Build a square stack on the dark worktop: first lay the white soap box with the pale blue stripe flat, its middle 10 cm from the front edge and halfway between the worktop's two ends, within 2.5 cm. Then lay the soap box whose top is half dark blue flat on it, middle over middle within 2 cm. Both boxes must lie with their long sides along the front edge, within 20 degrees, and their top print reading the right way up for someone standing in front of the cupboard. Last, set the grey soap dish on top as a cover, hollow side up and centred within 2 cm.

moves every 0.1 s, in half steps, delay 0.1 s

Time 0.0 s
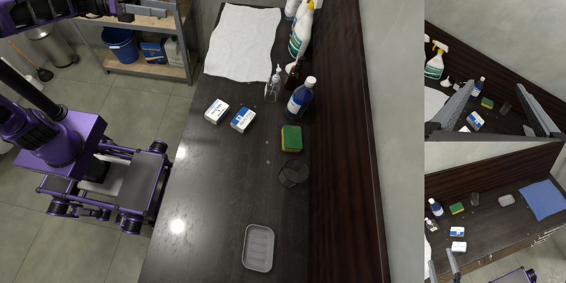C565 R470589383598506483487458410080e377561315

hold
R503512497501498502500
R510530491503494503500
R520554483508486506500
R527578477512478511500
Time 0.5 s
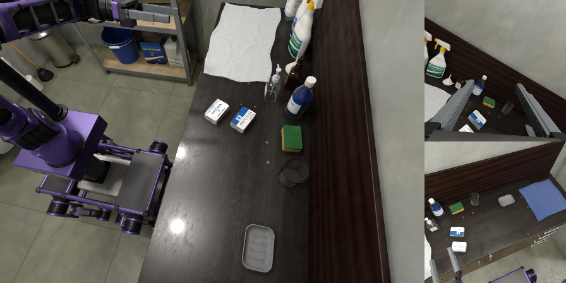C565 R472593382599508486491459409080e379562313

R528590475513472515500
R527588477512470517500
R525584480512470519500
R525582480512470519500
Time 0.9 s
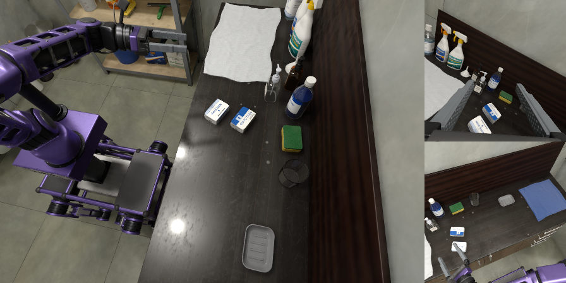C565 R478612377598520507514467406080e387570296

R523580480510468520500
R521580481508468520500
R519576480506468521500
R519576480506468521500
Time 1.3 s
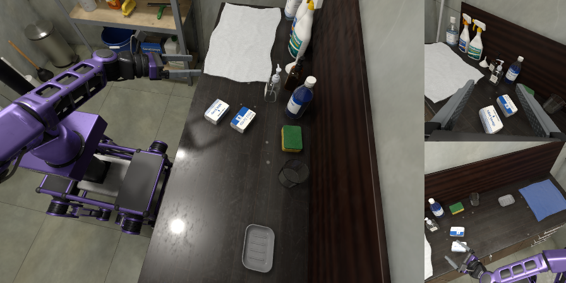C565 R483629373589533531539478411080e391584278

R519576480504470522500
R519580480503470522500
R518580478503468522500
R520586475503468522500
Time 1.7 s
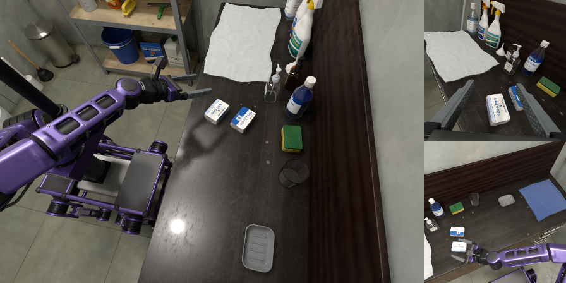C565 R488646369574545550561488422080e391592268

R522586475500470521500
R523586472498472520500
R519570473498478513500
R512556478497486511500
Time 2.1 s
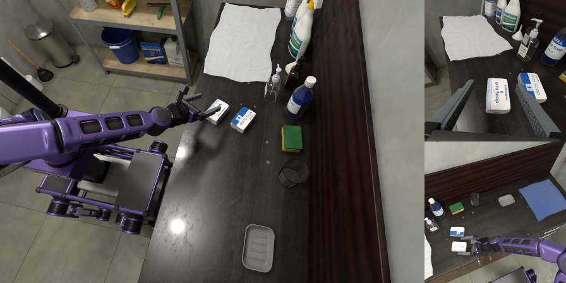C565 R493664363554555564577497437080e394581284

R506536486498492507500
hold
R499504498
hold
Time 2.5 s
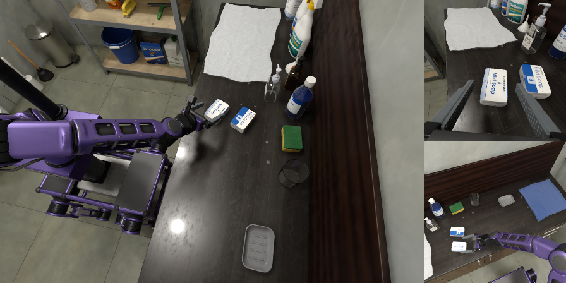C565 R494670361548557566581500441080e400582288

hold
R504506505
R511516515
R520528523
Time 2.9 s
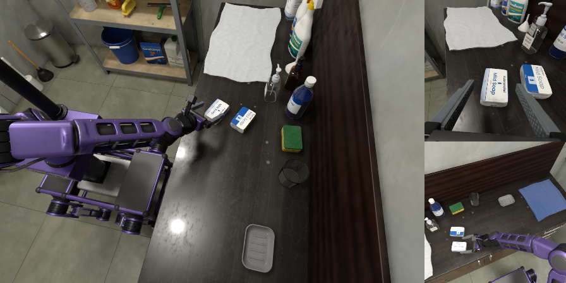C565 R495671362548557566581500441080e400582288

R523538527
R520538523498502501500
R514534519
R510526512500500500500
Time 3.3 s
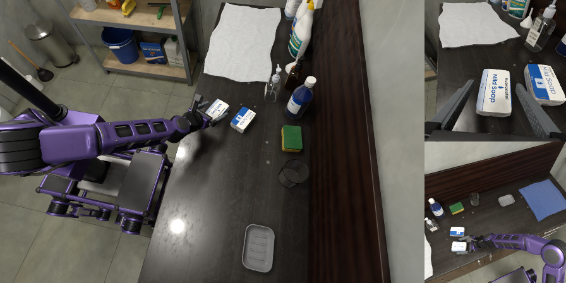C565 R499678367549558565580499441080e407589288

R507522508
R504518507
R504514505
R502508501
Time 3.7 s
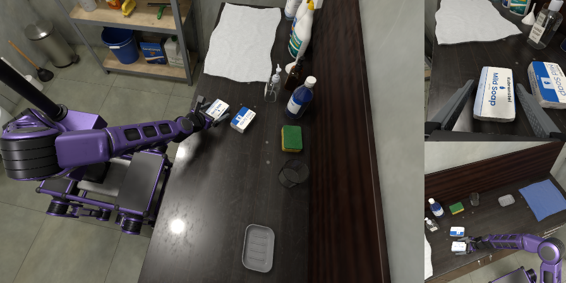C565 R500683369548558566581500441080e411594287

R500504500
hold
R500500500
R500498500500500500475
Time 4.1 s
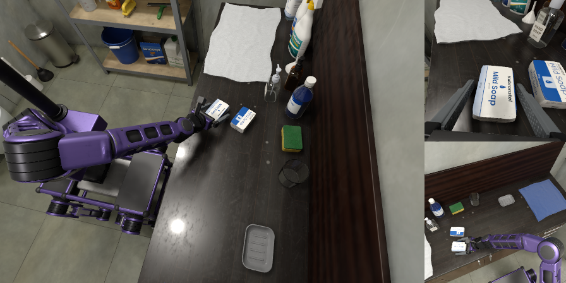C565 R501684369548558566581500441080e412595286

hold
R500500500
hold
hold
R500488500
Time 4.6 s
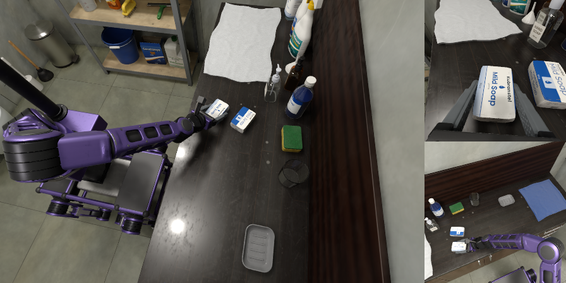C565 R501684369549558566581500441061e412595286

R500470500500500500493
R500456500
R500454500500500500504
R501466502
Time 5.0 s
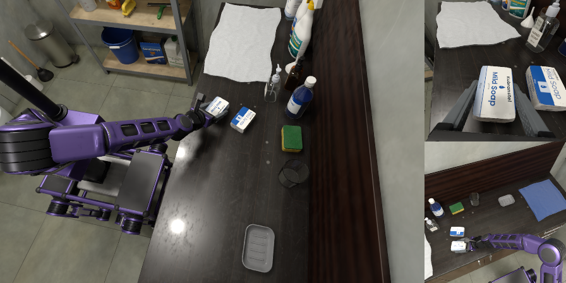C565 R501678369549558566581500441061e410590289

R501484502
hold
hold
hold
hold
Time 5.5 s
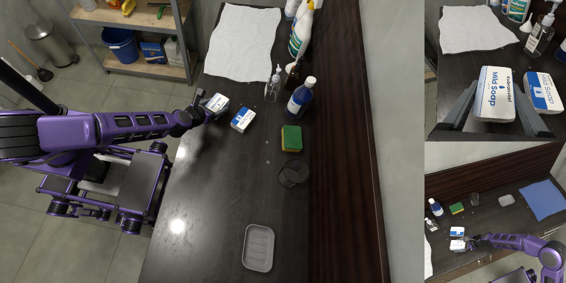C565 R501674369548558566581500441061e408586292

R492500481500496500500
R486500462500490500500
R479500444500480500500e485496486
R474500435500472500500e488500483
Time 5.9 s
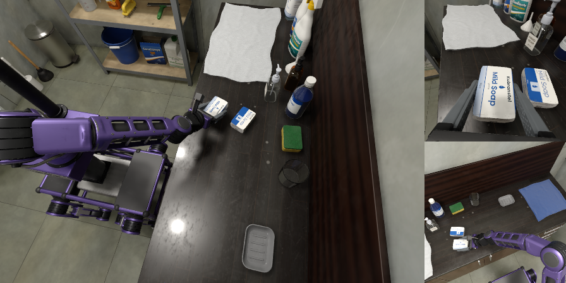C565 R499674364545558568584500445061e406585291

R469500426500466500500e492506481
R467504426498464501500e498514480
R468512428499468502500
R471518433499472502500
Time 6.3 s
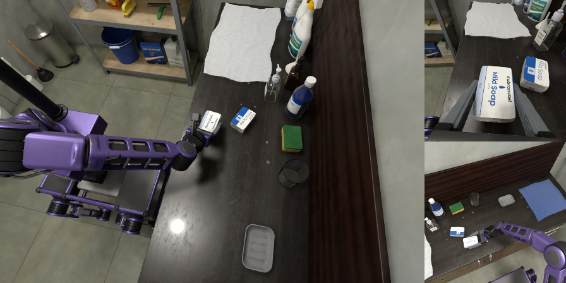C565 R492675348527558576594499467061e404587287

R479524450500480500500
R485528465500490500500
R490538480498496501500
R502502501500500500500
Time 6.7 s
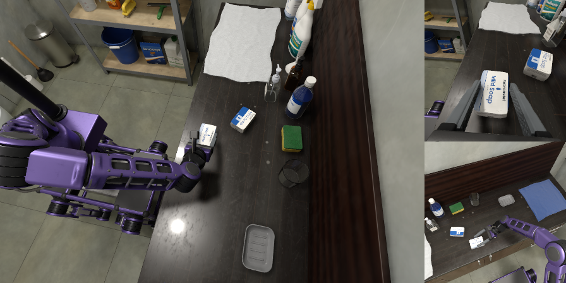C565 R489676338518557581598501478056e405591282

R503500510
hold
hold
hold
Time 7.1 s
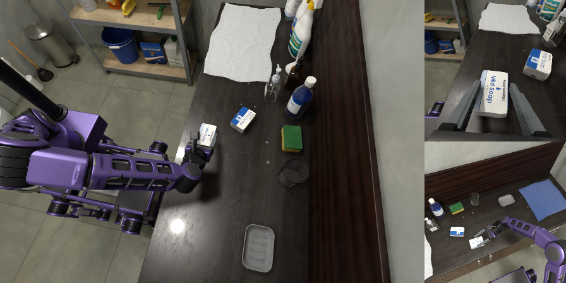C565 R489676339518556581598501478055e405592282

R499488502498500499525
R497478505498502499500
R499494511496508499500
R500522513496514499500
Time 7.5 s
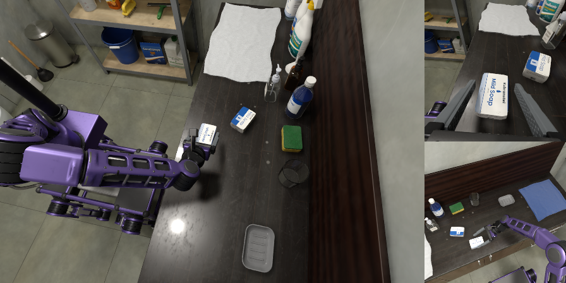C565 R489674339519558579597500477080e404589283

R500536513498512499500
R502536508
R502530508
R502524506
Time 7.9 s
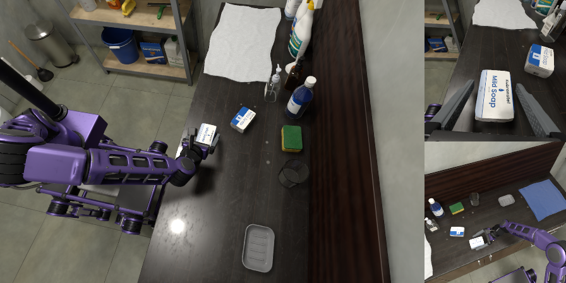C565 R489681342525559577596499470080e404590283

R501516504
R503514503
hold
hold
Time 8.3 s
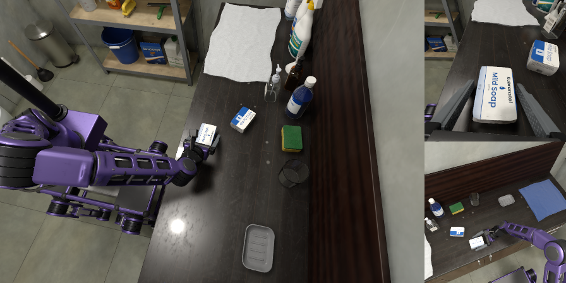C565 R489684342525559577596499471080e406592282

R498500501498500501475
hold
R500500500
hold
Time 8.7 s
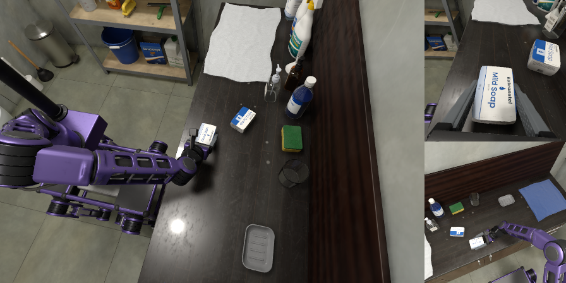C565 R489684343524559577596499470061e406592283

R500498500
R500490500502500499493
R500482500
R500478500500500500504
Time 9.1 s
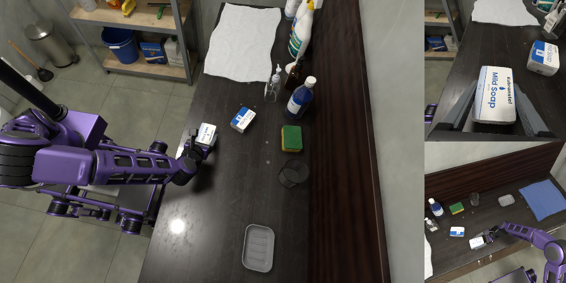C565 R489683342524559577596499470061e406592283

R500480500
R500488500
hold
hold
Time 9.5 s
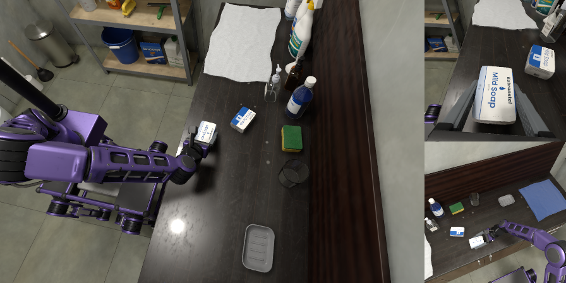C565 R489680343524559577596499470061e405589284

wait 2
R500500492500494500500
R497502484500490500500
R497506482500488500500
R497508484500490500500
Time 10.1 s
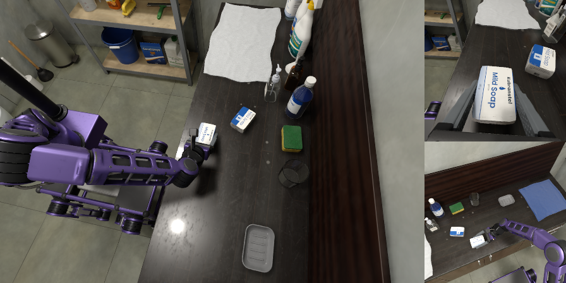C565 R489680340521559578597499475061e405590284

R498514488500494500500
R498516492
R499516496
R499514498
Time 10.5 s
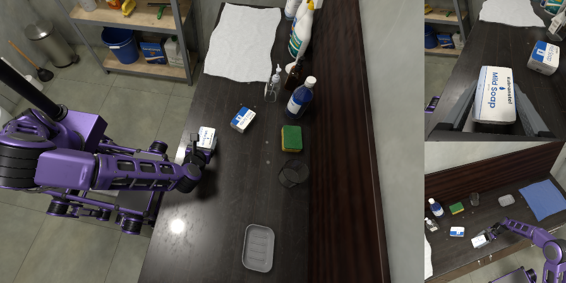C565 R489683338518559579598499479061e407593282

hold
R500502500500500500519
hold
hold
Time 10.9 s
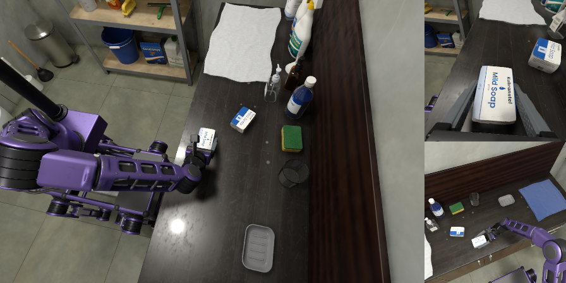C565 R489685338518559579598499479071e408594282

hold
hold
hold
R499484498
R502466493
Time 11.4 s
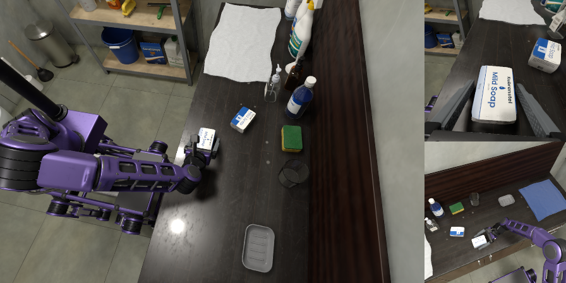C565 R489684338518559579598499479080e408594282

R513444496500504500500
R532436503500510500500
R553448517502520499500
R573470528502528499500e510496518
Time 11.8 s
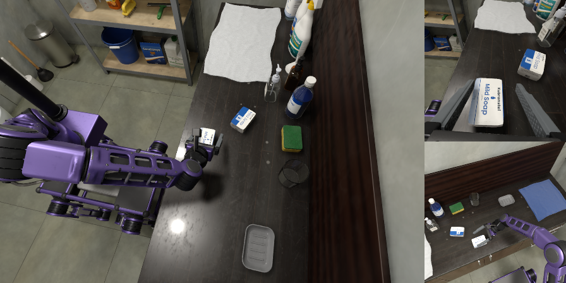C565 R493673338522559578596499474080e405589285

R580486536502532499500
R578496537502534499500
R576502536501532498500
R573504532501528498500
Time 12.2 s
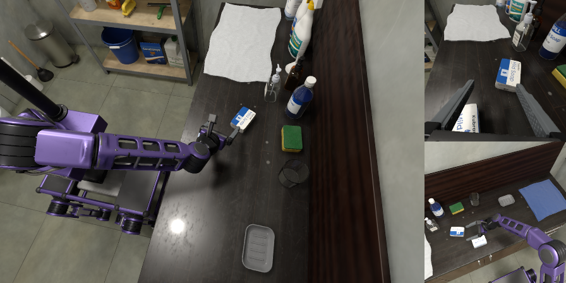C565 R509670346539558572588499452080e409589290

R556504527502522499500
R539502517502514499500
R519500509
R507502502499502498500
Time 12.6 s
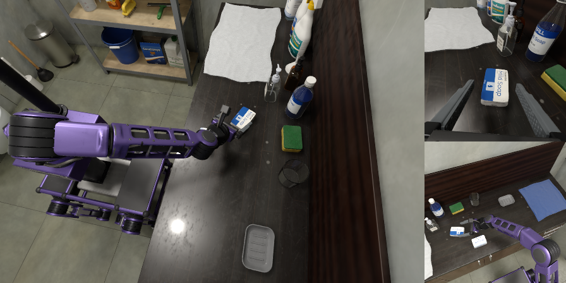C565 R520670351549556567581500441080e414591294

hold
hold
R510514512501500502500
R520528523
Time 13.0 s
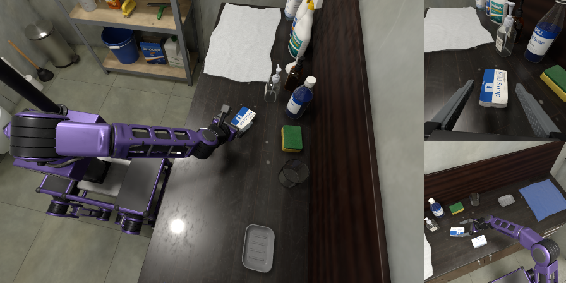C565 R521670351549556566581499441080e414592294

R524540530
R521542527
R517540520
R510532514500502500500
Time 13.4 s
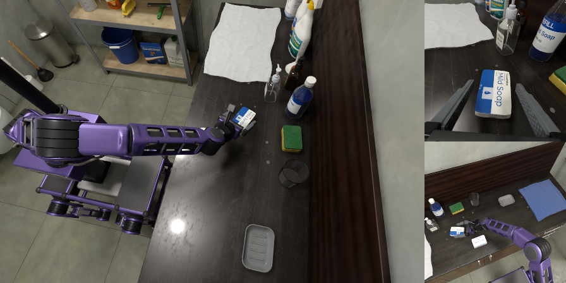C565 R525679358549557567581500441080e420598297

R506522506
R504516505
R501508502
R501502502
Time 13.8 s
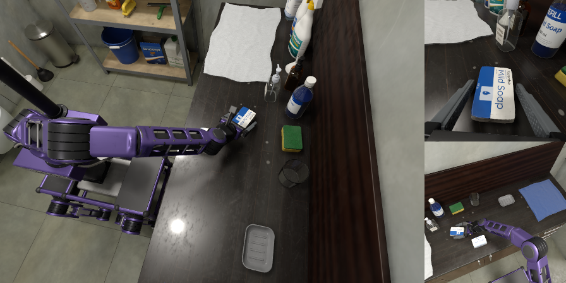C565 R527683359549557566580500440080e423602297

hold
R500500500500500500475
hold
hold
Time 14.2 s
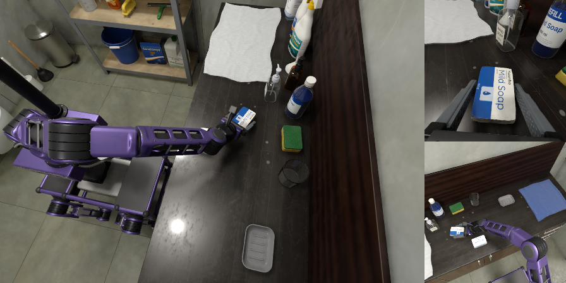C565 R527683359549556566580500440064e423602297

hold
R500498500
R500482500500500500493
R500460500500500500504
R500436500
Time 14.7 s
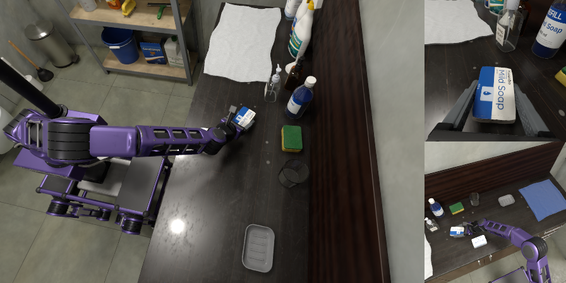C565 R527682359549557566580500440061e423601297

R500424500
R500432500
R501452502
R500476500
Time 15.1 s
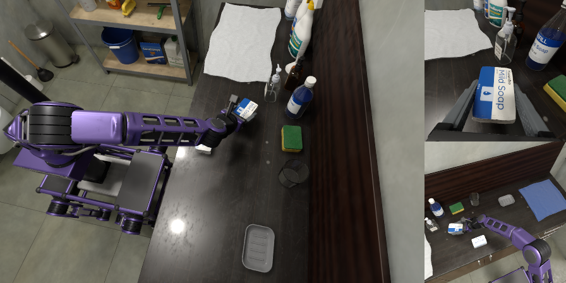C565 R526668359549557566580500440061e418593301

R500490500
hold
hold
R483500491500496500500
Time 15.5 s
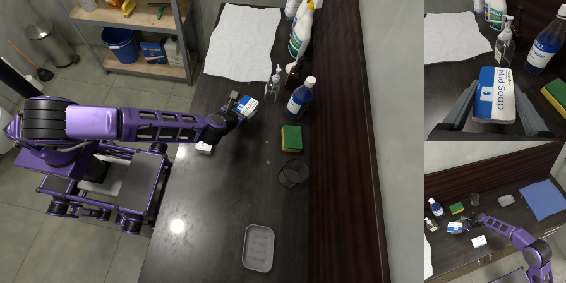C565 R526665359549557566580500440061e417591302

R462500478500490500500
R437498465500480500500
R418500456500472500500
R404502452500466500500e463488453
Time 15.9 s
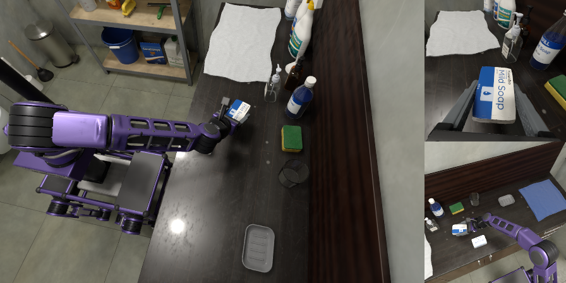C565 R517665354542557570586500449061e414589298

R401504451499464502500e466492458
R406508451499466502500
R416516457498470501500
R435524465500478500500
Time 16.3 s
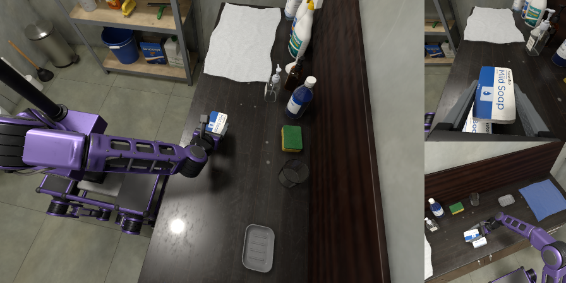C565 R497666343524558578596499471061e406587289

R455530476500486500500
R475532487
R490528495
R498522499
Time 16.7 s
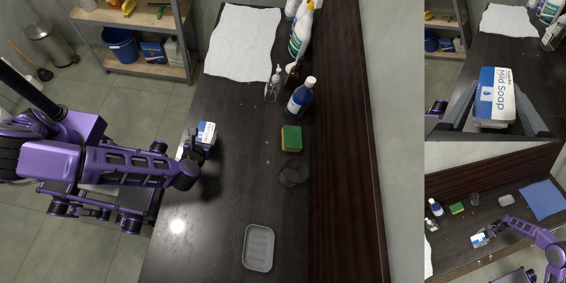C565 R489673338518558580598499479061e404588285

R498518501
hold
R500504500498500501519
hold
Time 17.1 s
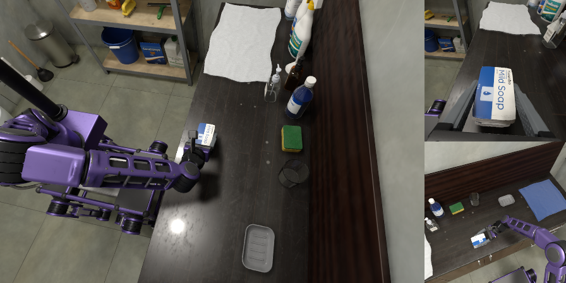C565 R488675338518557580598499479061e405590283

hold
R500498500500500500500
hold
hold
hold
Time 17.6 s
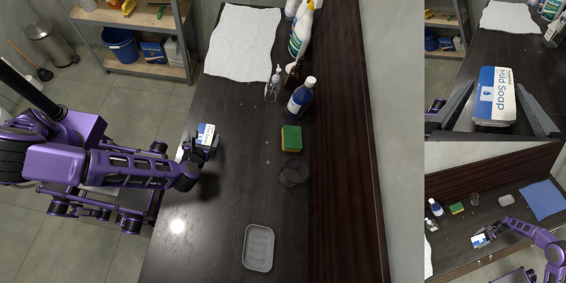C565 R488676338518558579598499479080e405589284

R500480494
R502458485
R509444468499510498500
R520446450499522496500
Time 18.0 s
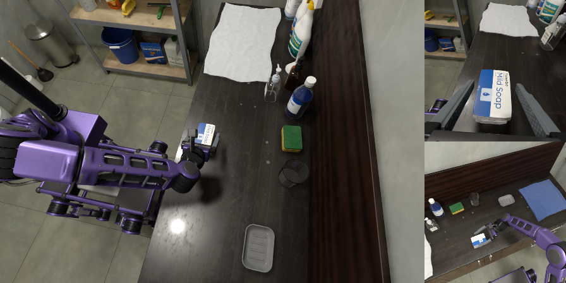C565 R489670336519558579598499478080e403587285

R529462439498530494500
R537482435498536492500
R537496436496538493500
R536502439495538491500
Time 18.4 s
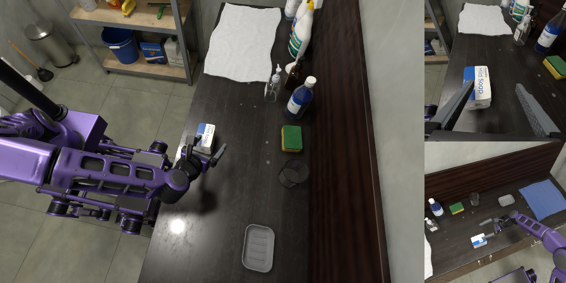C565 R496663323539558571589494456080e396582284

R535508443496538493500
R533508444494538494500
R532508446494538494500e482496489
R530508447494538494460e483500484
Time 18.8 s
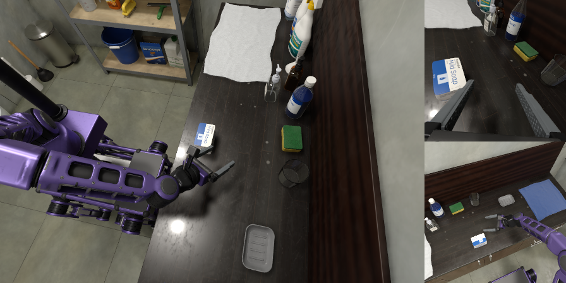C565 R503664311560558555573488433080e392580283

R529508445494538494460
R530506447492538494460
R528508448493538496465
R528508448493538496500
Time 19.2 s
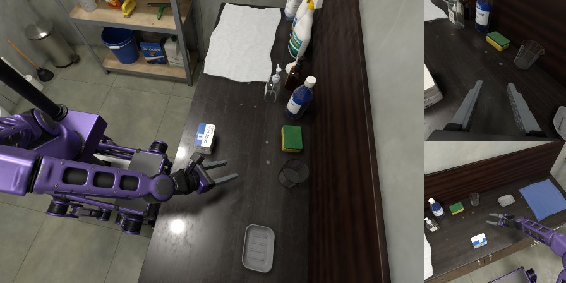C565 R510666299575557533551481416040e389581280

R527510446491538497500
R527510444491538498500e481590401
R528506439493540498500e494586425
R528504439491540497500e513564459
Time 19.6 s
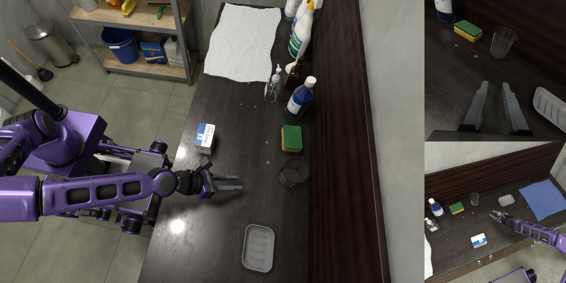C565 R516668288582557508526476406026e387592266

R529506437491538497500
R529506437491538498500
R530510432492538500500
R528510435492534500500
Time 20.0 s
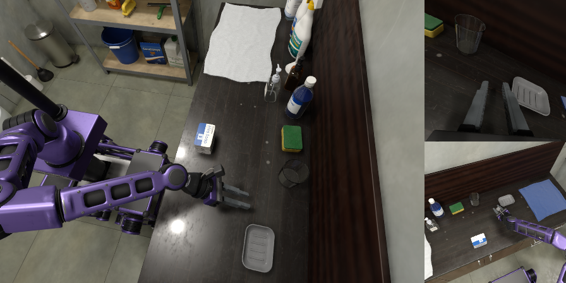C565 R522669274581555481498470405026e391603261

R523508445492528500500
R517506461494520502500
R511504480498510501500
hold
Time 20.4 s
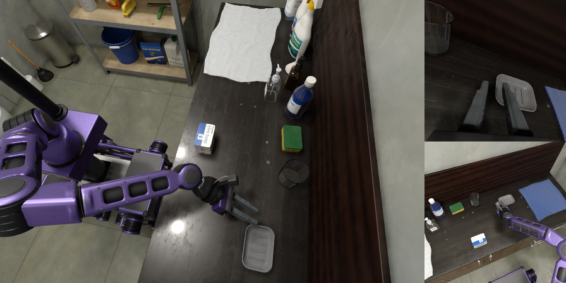C565 R527671264576555464481466408026e399606264

R499500498
hold
R501500498
R512510492
R523524487
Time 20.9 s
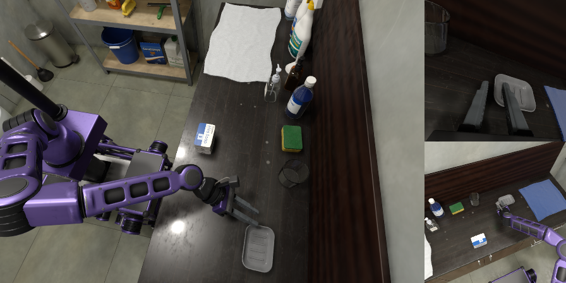C565 R527671263576554464480466408026e400606264

R528534481502500499500
R526534482
R518530484
R511524488e511528495
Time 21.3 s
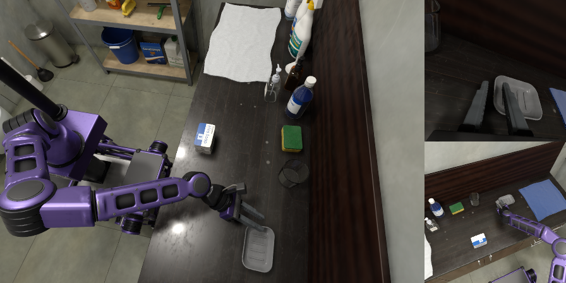C565 R533677259576555464480467408026e404612264

R506520492
R505514494
R503506497
hold
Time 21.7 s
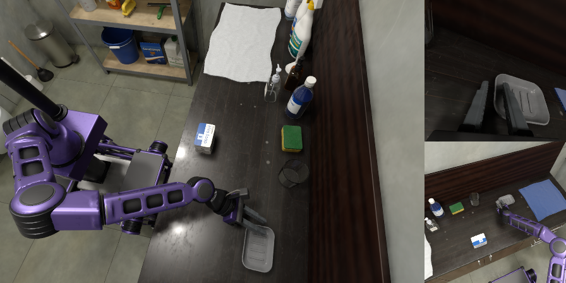C565 R535681257576555464480467408026e405617263

hold
R500500500500500500474
hold
hold
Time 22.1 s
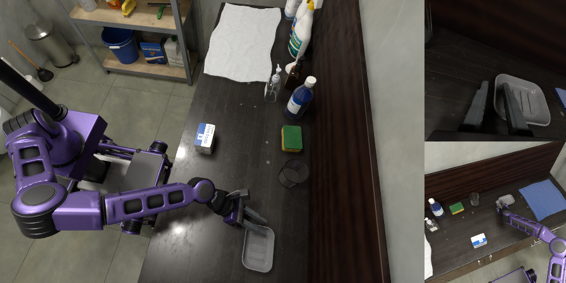C565 R535682257576554464480467408025e406617263

hold
R498496501
R500484500
R500468500
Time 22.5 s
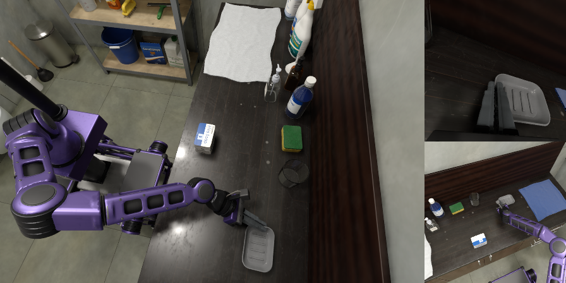C565 R535681257576555464480467408003e406617263

R500452500
R500444500
R500450500
R500464500
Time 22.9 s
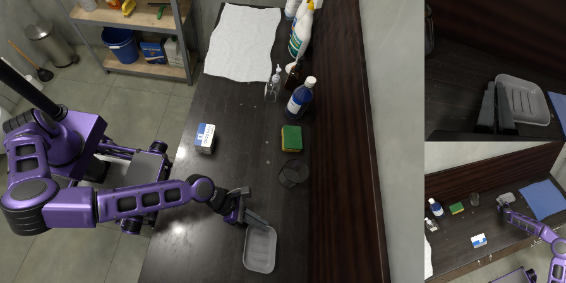C565 R535672257576555465480467408003e404611265

R500482500
hold
hold
R491498517
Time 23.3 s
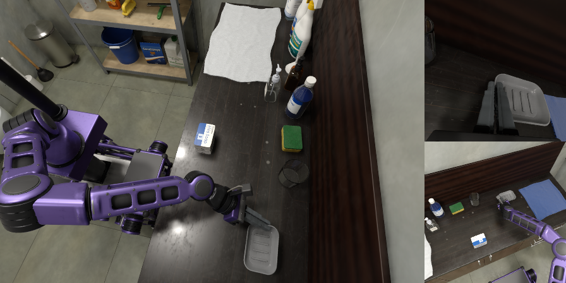C565 R535668257576555465480467408003e403608266

R483494539
R473488563e491480505
R466488579
R461486591
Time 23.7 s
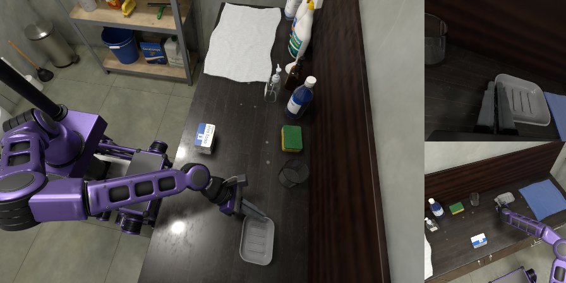C565 R531667265576555464480467408003e402605266

R458486596
R457486599
R459484598e503474524
R459486598
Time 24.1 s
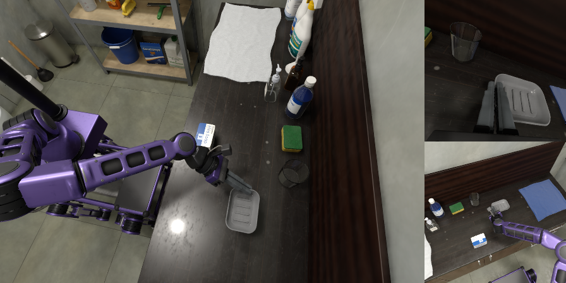C565 R522664285576554464480467408003e400598271

R459486600499500498500
R459484598
R459486598
R459486598e518480538
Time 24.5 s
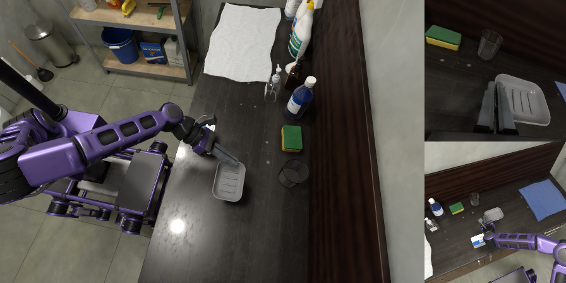C565 R512661306577553464480467408003e402592277

R459486598e520484540
R458486596e520484546
R459488598e521486550
R461494593e526490551
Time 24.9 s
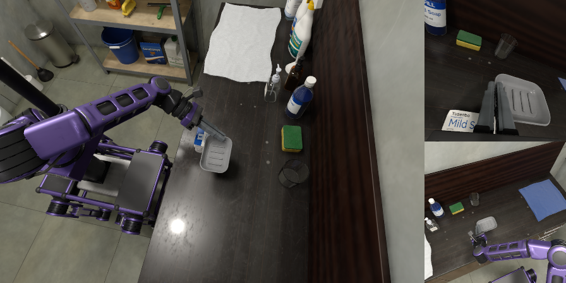C565 R503658327577554464480467408003e405588286

R466502581e529496546
R473514563
R480524544
R489528524
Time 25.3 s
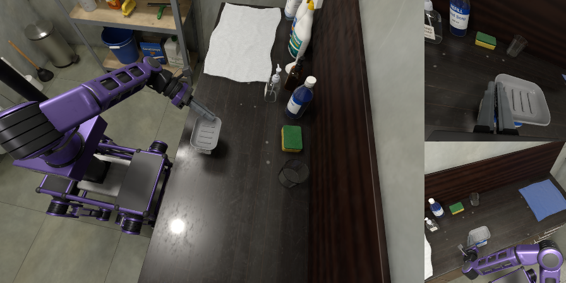C565 R495659345577554464480467408003e411587296

R495526510
R499520502
R500516500
hold
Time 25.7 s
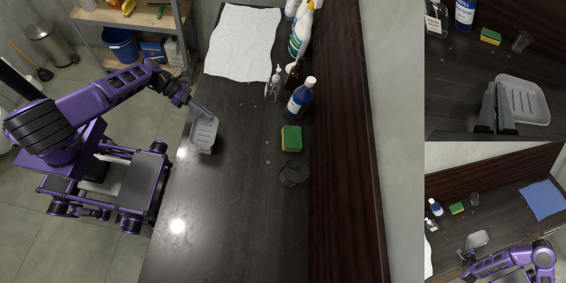C565 R493664348577554464480467408003e415590299

R500504500500500500527
hold
hold
hold
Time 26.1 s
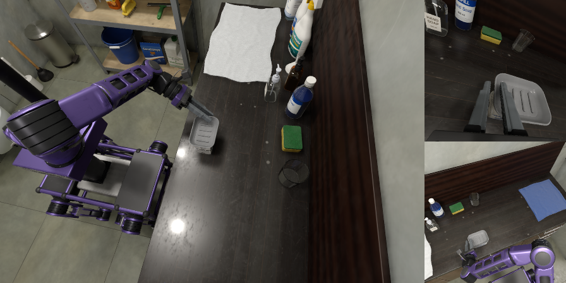C565 R494665348577554464480467408025e415590299

hold
hold
R500480506
R500458515
R492436528e481474514
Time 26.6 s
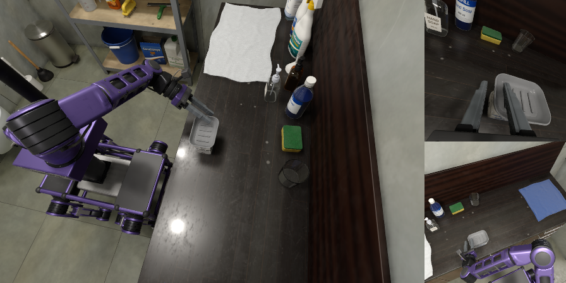C565 R493664348577554464480467408030e415589299

R481424539500500500540e479468519
R468420545500500500540e474464525
R464426546500500500540e475466527
R467444537500500500534e479474521
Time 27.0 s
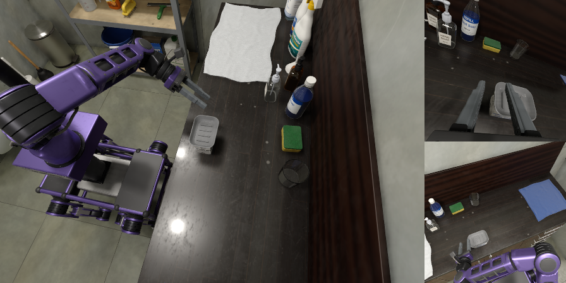C565 R489649356577554465480467408046e410583303

R478462525e486482515
R489480512e494492508
hold
hold
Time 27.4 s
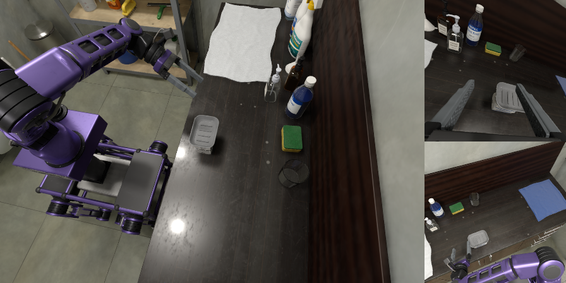C565 R484640362577554465480467408080e406579306

hold
hold
hold
hold
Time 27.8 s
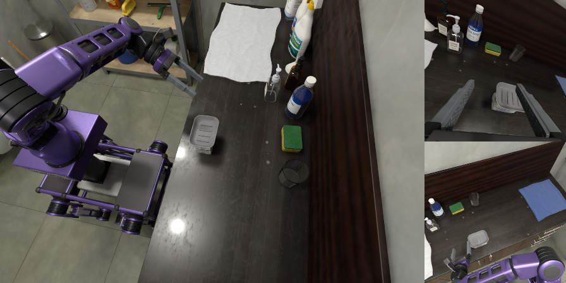C565 R484640362577554465480467408080e406579306

hold
hold
hold
hold
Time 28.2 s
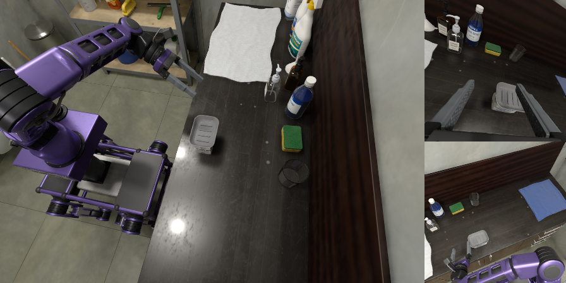C565 R484640362577554465480467408080e406579306

done
